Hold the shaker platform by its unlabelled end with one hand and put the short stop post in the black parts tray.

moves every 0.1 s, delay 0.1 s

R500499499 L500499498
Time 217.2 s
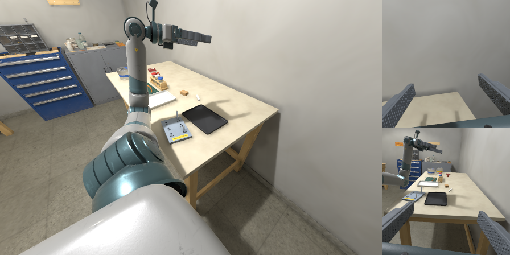C542 R622551300441519578580509559128e628603204 L510521420593518532535477409128e434590380

R496500501 L499500498499499501500
R490500504500499499500 L497501497498497501500
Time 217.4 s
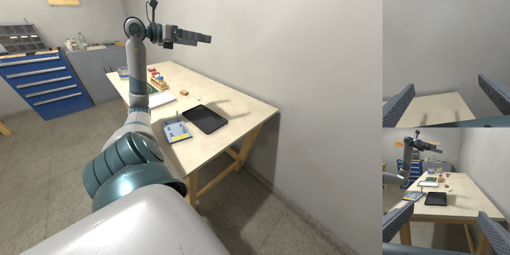C542 R621551300441519578580509559128e628602204 L510521420593518532536477409128e434590380

R477502511499499498500 L493504496496494503500
R463505519499498497494 L488508495494490504500
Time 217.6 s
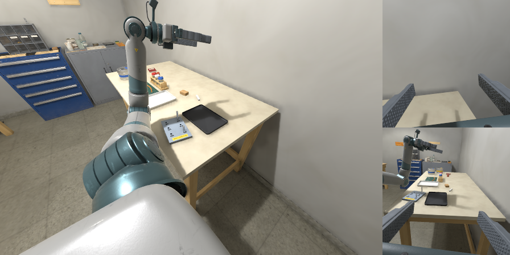C542 R619551301440520578580508559128e628603205 L509522420592520534538476411128e433590380

R452507526498497496500 L484512494491487506500
R445509530498497496489 L482516493490484507500
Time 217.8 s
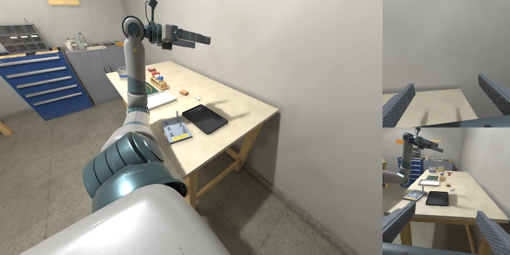C542 R612552305440522577580507560122e627604208 L507523419589524539545473415128e432589379

R442510532498497496500e488507531 L481518492489483508500
R441511532498497496490e486507533 L480521492489483508500
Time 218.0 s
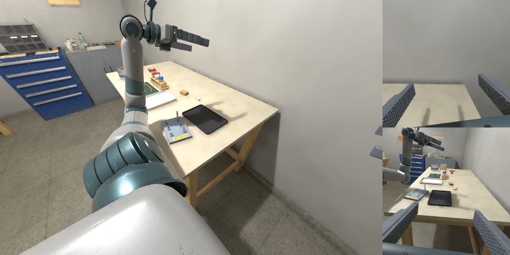C542 R603554311439525575579506561111e625605212 L504526418584530546554470421128e429588379

R441512532498497496500e485506534 L479522491489483508500e483490496
R441512532498496496489e485504534 L479524491488483509500e478489494
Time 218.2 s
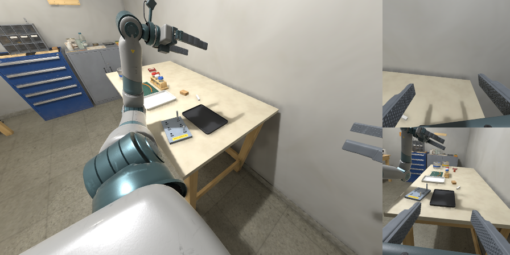C542 R593556316439527574578505563101e623606217 L501530417578536551562468428128e427587378

R441513532498496496500e484503535 L479525491488483509500e474487492
R441513532498497496490e483503536 L479527490488484509500e474486491
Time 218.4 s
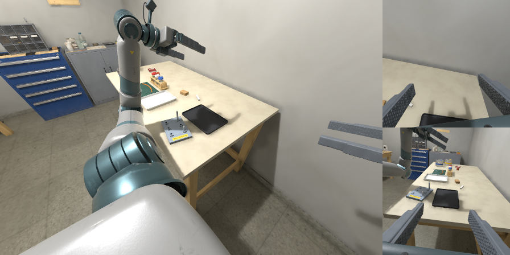C542 R584558321437529572576504564090e620606223 L497534415571543556570466437128e423585377

R441514532498497496500e481502536 L478528490489484508500e474487491
R441515531497497496489e480502536 L478529489489484508500e476487491
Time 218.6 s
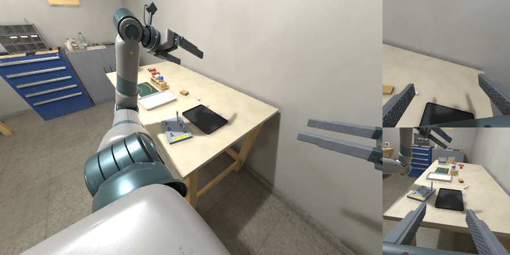C542 R574561327437532571575503565080e617607228 L494539414564550559577466446128e419583375

R442515531497497496500e478501537 L479530489489483508500e478487491
R442515531498497496490 L479531489488483508500e480487492
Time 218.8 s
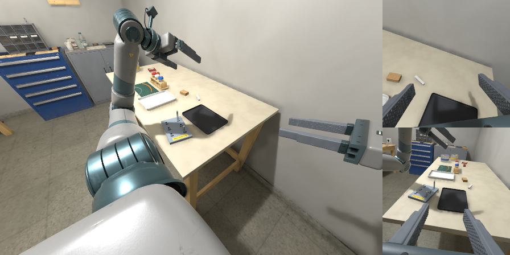C542 R565563332436535569574503567069e614607234 L491544413556556561583466455128e416581374

R442516532498497496500 L479533489488483509500e482487493
R442518532498497496489 L479534489488483508500e482488492
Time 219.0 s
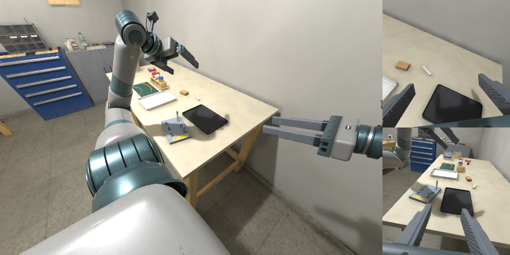C542 R556566337436537568573502568059e610607240 L487550411547563562588467466128e413580373

R442519532498497496500 L479535488488483508500e483488492
R442519531498497496490 L480535488488484508500e479485490
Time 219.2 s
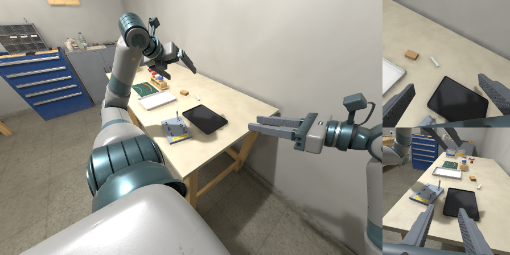C542 R546569343436539566572502569048e606607246 L484555409538569562592469477128e410578371

R443519531498497496500 L480535488488484509500e478481490
R443520531498497496500 L481536489488484509500e476479489
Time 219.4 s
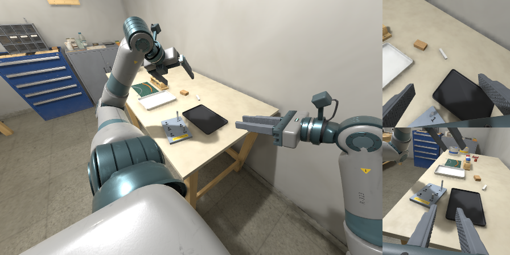C542 R537572348435541564571501571038e601607251 L481561408530574560595472487128e406575369

R444521531 L481537489489483509500e479479490
R444522531e474496525 L482538489489483508500e481478490
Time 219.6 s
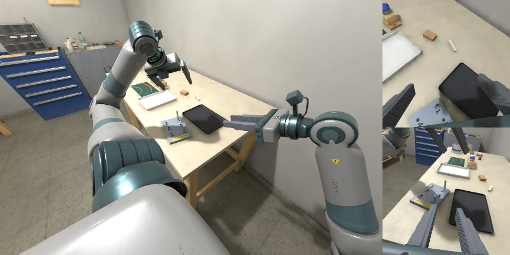C542 R528576353435543563570500572038e596607256 L478567406521579557597476498128e403572368

R444523531500500499500e478495522 L482538488489483508500e484478491
R445525531500500499497e484489520 L483538489488483508500e488479494
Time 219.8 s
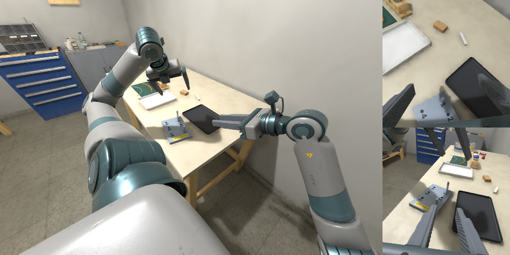C542 R519580358435544562569500572038e592606260 L475574405512583554598481509128e400568366

R446527531e484488520 L484539489488483508500e492480497
R447529530e486485519 L485539490488483508500e496482499
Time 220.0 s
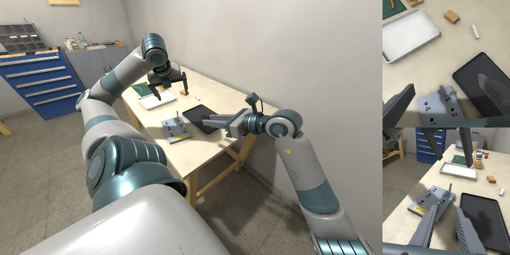C542 R510584364435544562569500572035e589604263 L473580403503587549597486519128e399565365

R451530528e481491518 L487537490489484508500e498485501
R456530525e476499516 L488534491490486507500e501488502
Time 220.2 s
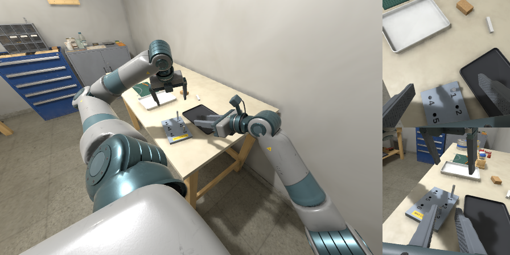C542 R502589368435544562569500572035e587602266 L471587402495590543595492529128e398562365

R465525519e477503512 L491527492492488506500e502491503
R475519513e485501508 L494520494494491504500
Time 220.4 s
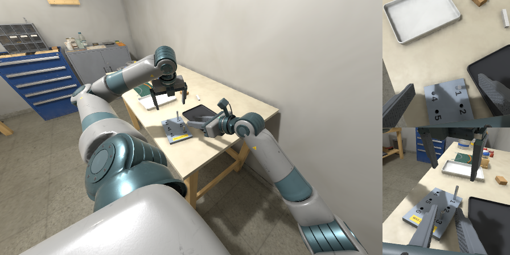C542 R495594372435544562569500572035e582602268 L469592401488592538593497536128e399560366

R486511507e493498505 L497511496
R493506503e497498503
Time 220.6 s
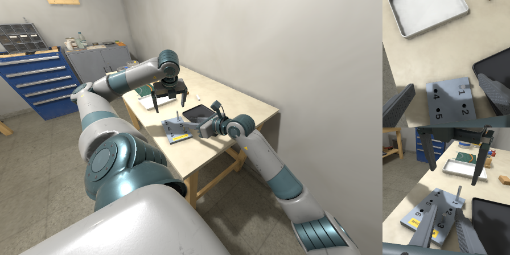C542 R492596374435544562569500572035e581602269 L468595400485593535592499540128e399560366

Re499499501
R499500499 L499499498
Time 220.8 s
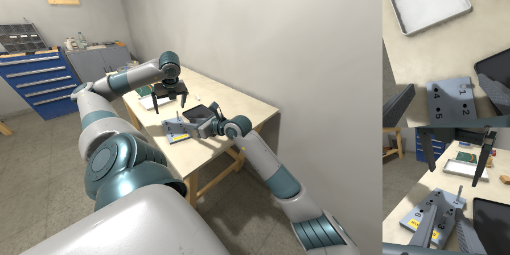C542 R492597374435544562569500572035e581602269 L468595400485593534591500540128e399560366

hold
hold
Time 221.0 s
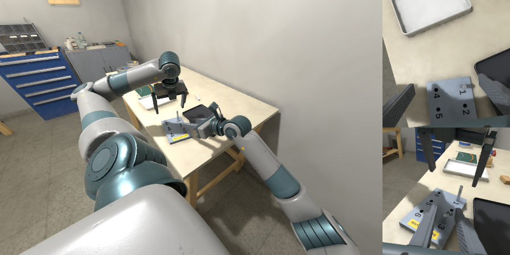C542 R492597374435544562569500572035e581602269 L468595400485593534591500540128e399560366

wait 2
R500498498 L500498498
L500497498
hold
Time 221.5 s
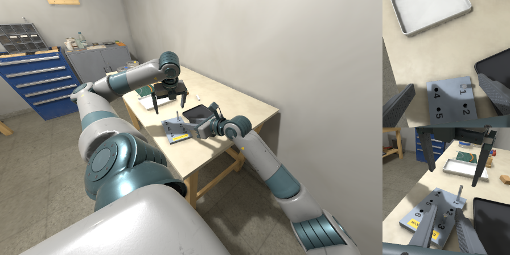C542 R492597374435544562569500572035e581602269 L468595400485593534591500540128e399560366

R500498498
hold
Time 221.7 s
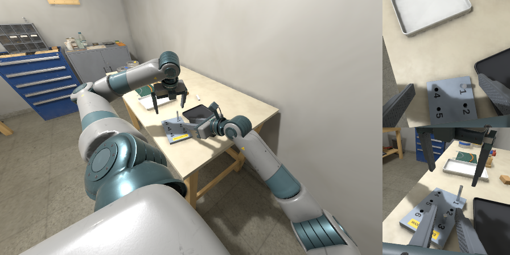C542 R492597374435544562569500572035e581602269 L468595400485593535591500540128e399560366

hold
R498501500 L501508498
R495505503 L502518498e500505498
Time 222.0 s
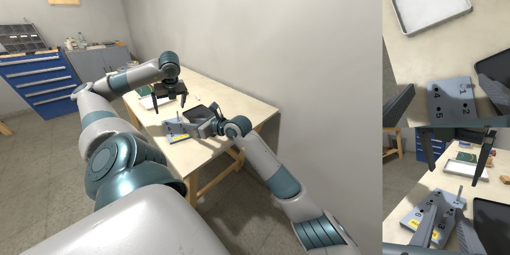C542 R492597374435544562569500572035e581602269 L468595400485593535591500540128e399560366

R492510507e496497504 L502531497500499500500e498513496
R490515510e499492505 L501539497e497519495
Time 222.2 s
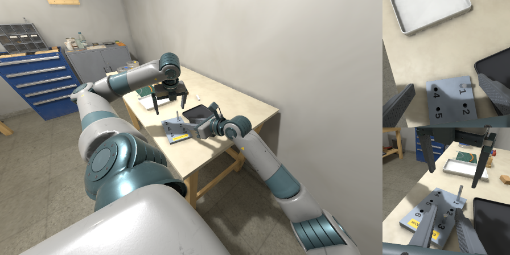C542 R491598375435544562569500572035e580602270 L468598400485593535591500541128e399561366

R490518510e503487506 L501540498e497521494
R490519509e504486506 L500535498500500500500e498517493
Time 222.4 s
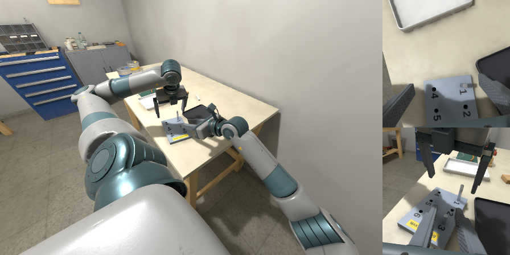C542 R489600377435544562569500572035e580600271 L469605399484593534591500541128e398565365

R492518506e503488505 L500526498e497510495
R494515505e502490504 L500519498e497506496
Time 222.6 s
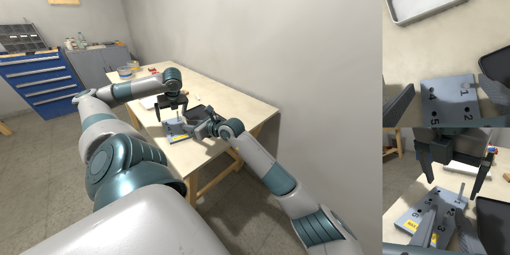C542 R488604378435544562569500572035e581598272 L469611399484593534591500541128e398567364

R495513503e502492503 L500512498e498505497
R497510502e502493503 L500507499500500500460e499506498
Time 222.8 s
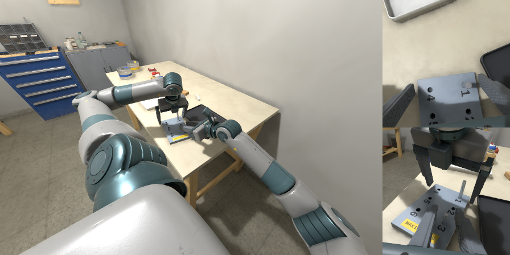C542 R487606379435544562569500572035e581597272 L469614399484593534591500541128e397567364

R498508501e501495502 L500503499500500500460
R498505500e499498501 L500501499500500500460
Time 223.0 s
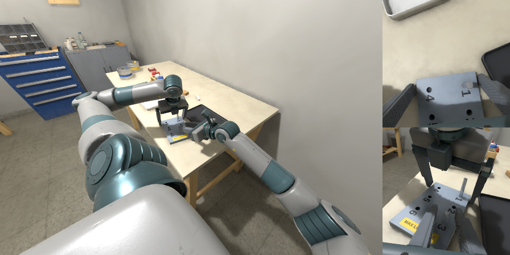C542 R486608380435544562569500572035e582596273 L469615399484593534591500541119e397568363

R499503500e498499501 L500500499500500500490
Re499500500 L500500499500500500490
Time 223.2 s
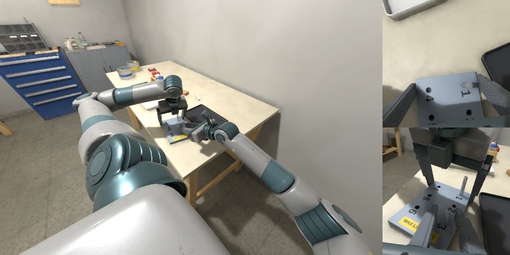C542 R486609380435544562569500572035e582596273 L469615399484593534591500541120e397568364

L500500499500500500490
hold
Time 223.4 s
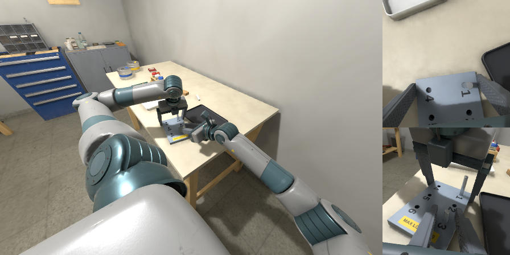C542 R486610380435544562569500572035e582596273 L469615399484593534591500541120e398568364

hold
hold
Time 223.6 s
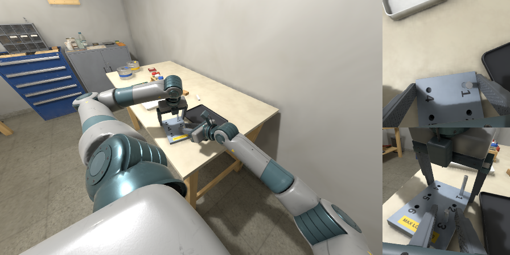C542 R486610380435544562569500572035e582596273 L469615399484593534591500541120e398568364

hold
R500499499500500501465
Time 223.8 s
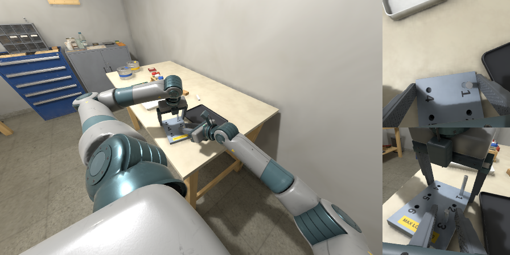C542 R486610380435544562569500572035e582596273 L469615399484593534591500541120e398568364

hold
hold
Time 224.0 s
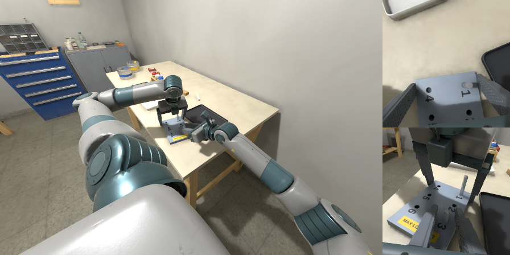C542 R486610380435544562569500572035e582596273 L469615399484593534591500541120e398568364

hold
hold
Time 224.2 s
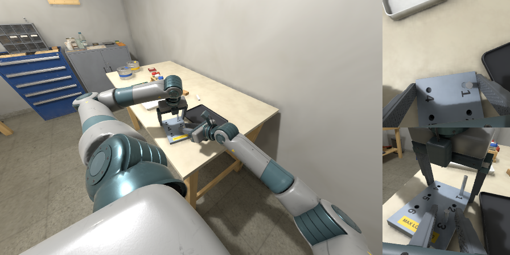C542 R486610380435544562569501572035e582596273 L469615399484593534591500541120e398568364

hold
hold
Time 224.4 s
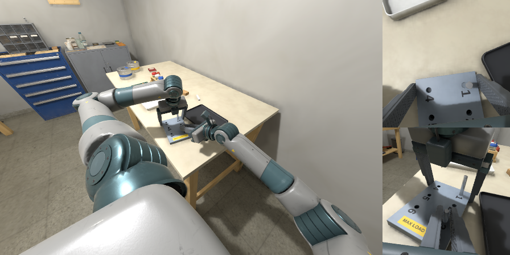C542 R486610380435544562569501572009e582596273 L469615399484593534591500541120e398568364

hold
R499497498
R499495498
R499491498
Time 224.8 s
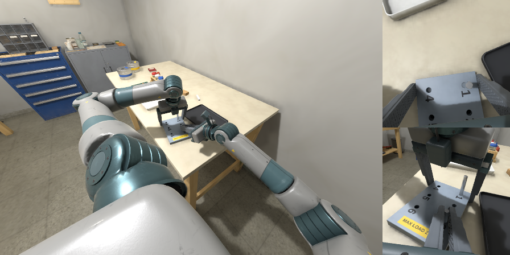C542 R486609380435544562569501572009e582596273 L469615399484593534591500541120e398568364

R499487498
R499483498
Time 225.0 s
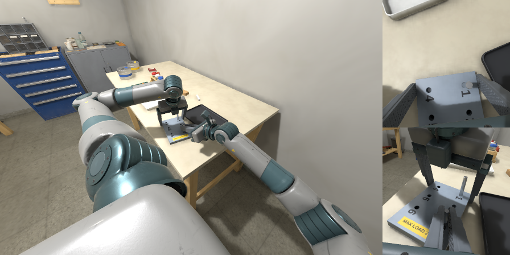C542 R486608380435544562569500572009e582595273 L469615399484593534591500541120e397568363

R500480499
R500482499
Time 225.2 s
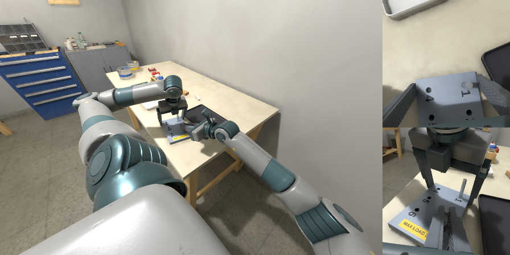C542 R486606380435544562569501572009e582593274 L469615399484593534591500541120e397568364

R500488499
hold
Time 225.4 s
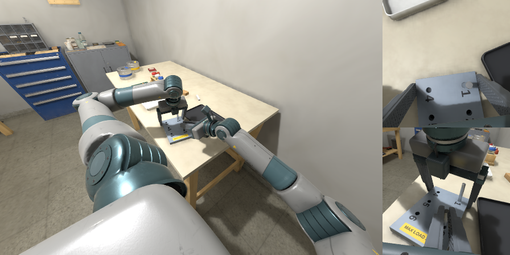C542 R486603380435544562569501572009e582592274 L469615399484593534591500541120e397568364

hold
hold
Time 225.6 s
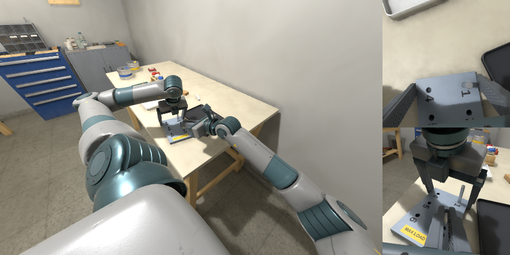C542 R486602380435544562569501572009e582592274 L469615399484593535591500541120e397568364

hold
Re501496501
Re505487503
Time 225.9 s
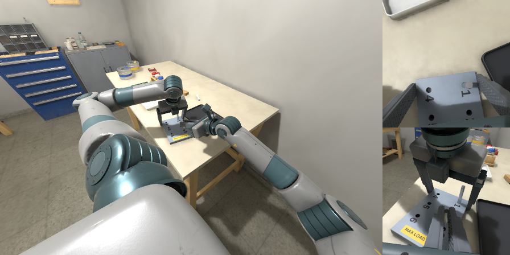C542 R486602380435544562569501572009e583592274 L469615399484592535591500541120e397568364

Re508480504
Re510476504
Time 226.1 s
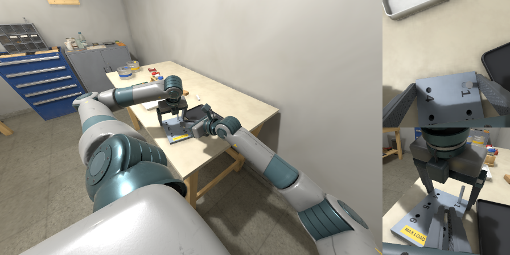C542 R486602380435544562569501572009e584589275 L469615399484592535591500541120e398568364

R504496502
R511493506
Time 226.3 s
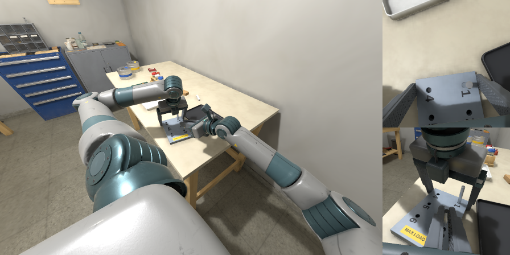C542 R486602380435544562569500572009e586586275 L469615399484592535591500541120e397568364

R523490516
R535488525
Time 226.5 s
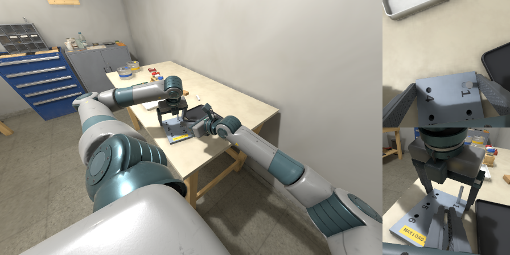C542 R488601381435544562569501572009e587583275 L469615399484592535591500541120e397568364

R545489533
R550493536
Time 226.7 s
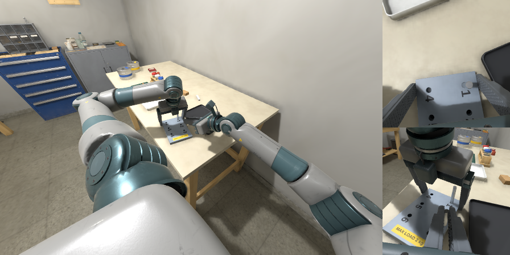C542 R494600386435544562569501572009e587581276 L469615399484592535591500541120e397568364

R549499536501501500500
R546507534e489498507
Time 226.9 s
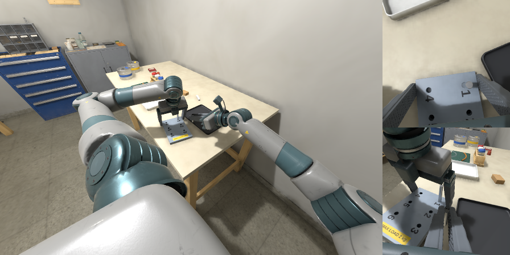C542 R502599392435544562569501572009e586581277 L469615399484592535591500541120e397568363

R537515527e492491508
R527522519e498479508
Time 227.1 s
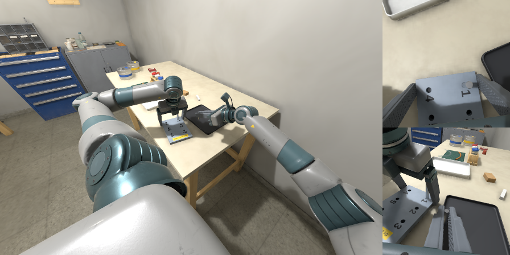C542 R509600398435543562569501572009e585580278 L469615399484592535591500541120e397568363

R518523512e500478506
R512520506e500486504
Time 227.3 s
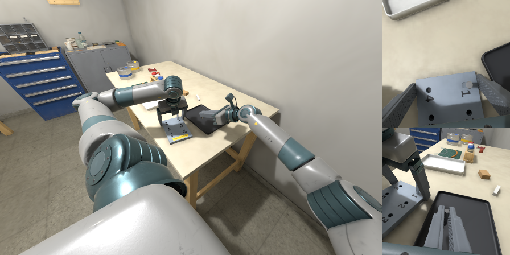C542 R513604401435543562569501572009e585576278 L469615399484592535591500541120e397568364

R507514502500501499500
R504509500
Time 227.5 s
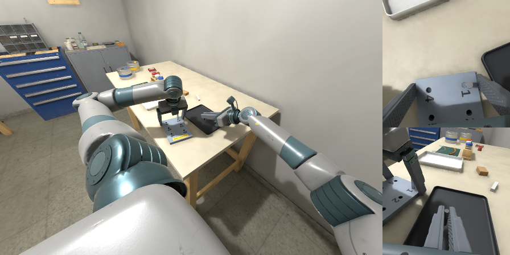C542 R515607402435543563569500572009e585575279 L469615399484592535591500541120e397568364

R502505499
hold
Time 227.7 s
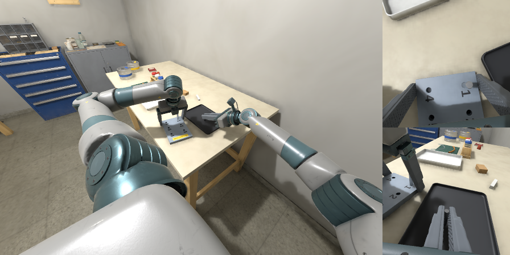C542 R515608402436544563570500572009e585574279 L469615399484592535591500541120e397568364

hold
hold
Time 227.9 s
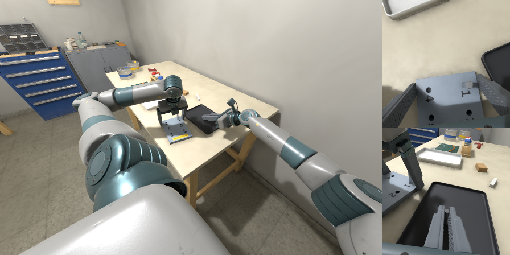C542 R515609402436544563570500572009e585574279 L469615399484592535591500541120e397568364

hold
hold
R499499499500500500531
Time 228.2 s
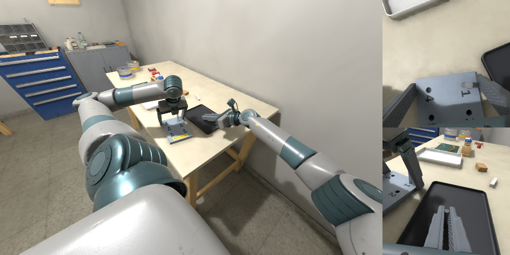C542 R515609402436544563570500572009e585575279 L469615399484592535591500541120e397568364

hold
hold
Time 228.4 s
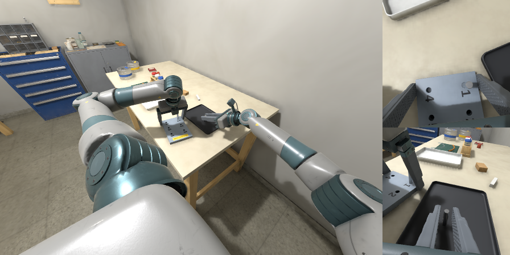C542 R515609402436544563570500572040e585575279 L469615399484592535591500541120e397568364

hold
R500497498
R500493497
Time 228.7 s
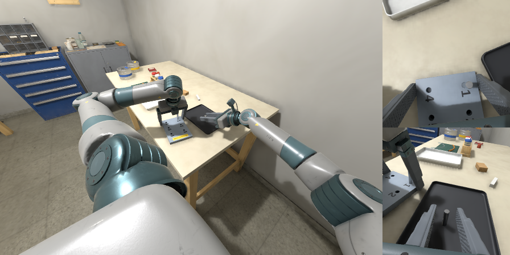C542 R515609402436544563570500572040e585575279 L469615399484592535591500541120e397568364

R502487494500499500522 L500500499499500499510
R506478490
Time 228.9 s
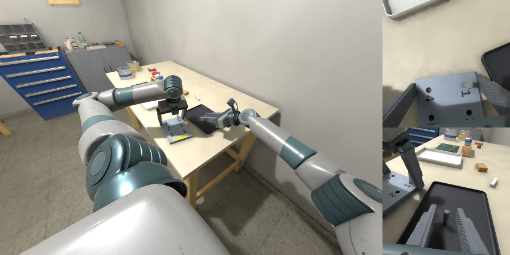C542 R515608402436544563570500572040e586574279 L469615399484592535591500541120e397568363

R512471486500500500538
R517467481 L500498498500500500500
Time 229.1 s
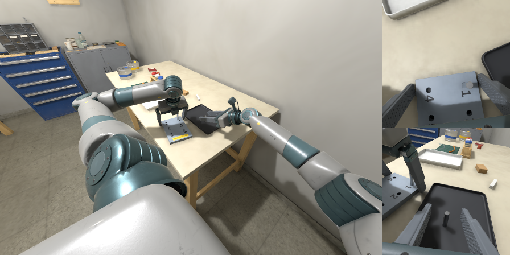C542 R516605401435544562569500572076e589571277 L469615399485593534591500541128e397569363

R520467477501500500521 L500497498
R523468476 L500493499
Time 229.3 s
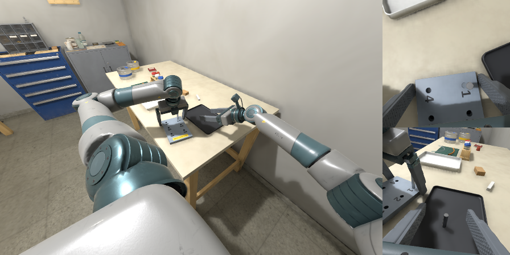C542 R519600398436544563570500572096e594567275 L469615399485593534591500541128e397568363

R523470476500499501520 L500486499
R522473476 L500474499
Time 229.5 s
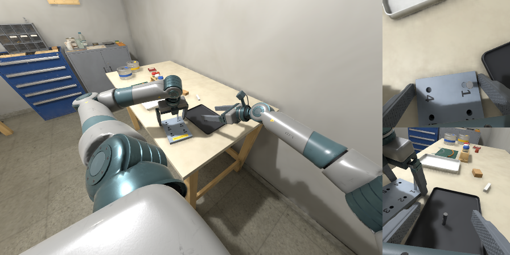C542 R523595394436544563570500572117e600564272 L469614399484593534591500541128e397568363

R519477478500499500504 L500462499501501499500
R515483483500500500500 L501451501503504498500e504491505
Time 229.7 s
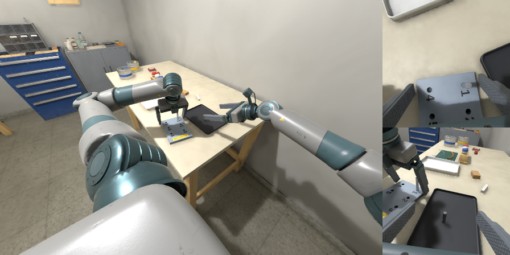C542 R527591391435544563570500572128e604561269 L469610399485593534591500541128e398568364

R510488488 L502445502504506497500e501483504
R505493493 L504443503505508497500e499477504
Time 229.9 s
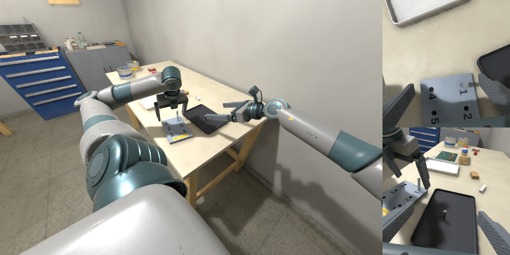C542 R529588388435544563570500572128e606560267 L469603399487592536592498539128e398566365

L506446503505508497500e501475505
L506457503504506498500e502477505
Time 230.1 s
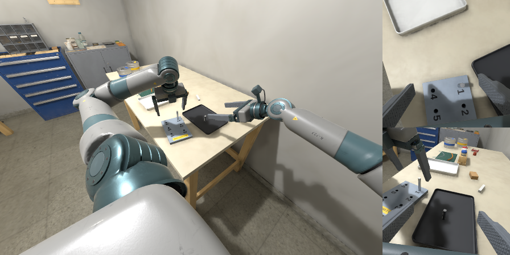C542 R530588387435544563570500572128e607559267 L470594400490592539594495535128e398562366

L506470503e502481505
L504483502
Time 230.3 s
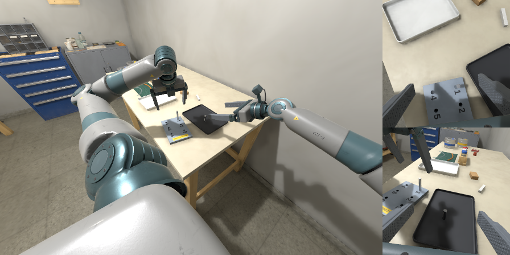C542 R530587387435544563570500572128e607559266 L471587401493591541595493531128e399559366

hold
L500496499
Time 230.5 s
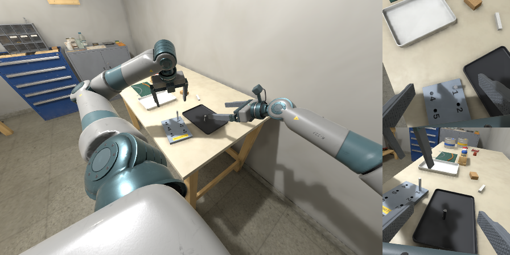C542 R530588387435544563570500572128e607559266 L471584401493591541595493531128e399557367

hold
hold
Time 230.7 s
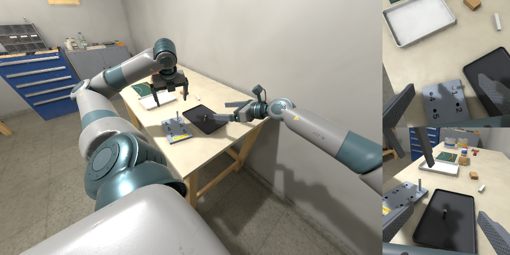C542 R530588387435544563570500572128e607559266 L471584401493591541595493531128e399557367

hold
hold
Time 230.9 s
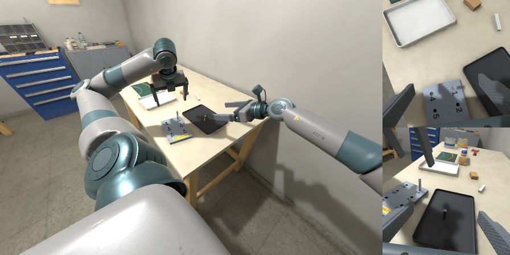C542 R530588387435544563570500572128e607559266 L471584401493591542595493531128e399557367

hold
hold
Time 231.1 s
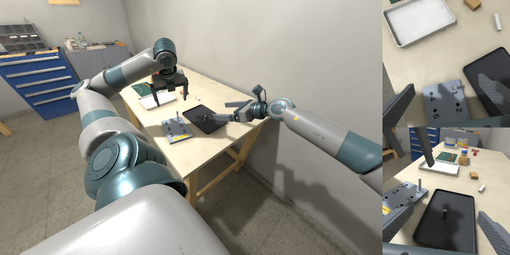C542 R530588387435544563570500572128e607559266 L471584401493591542595493531128e399557367

hold
hold
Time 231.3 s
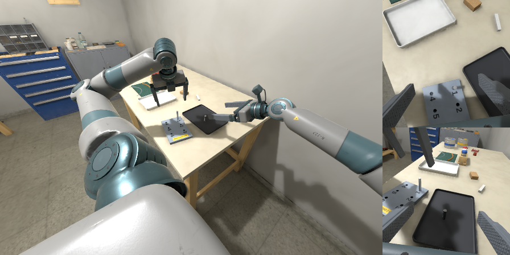C542 R530588387435544563570500572128e607559266 L471584401493591542595493531128e399557367

hold
hold
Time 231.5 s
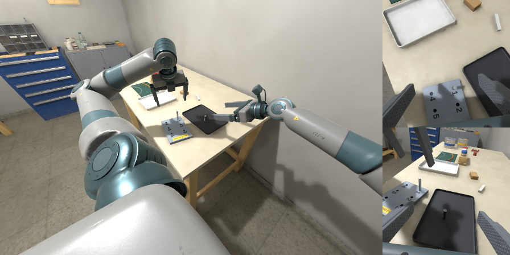C542 R530588387435544563570500572128e607559266 L471584401493591542595493531128e399557367

done
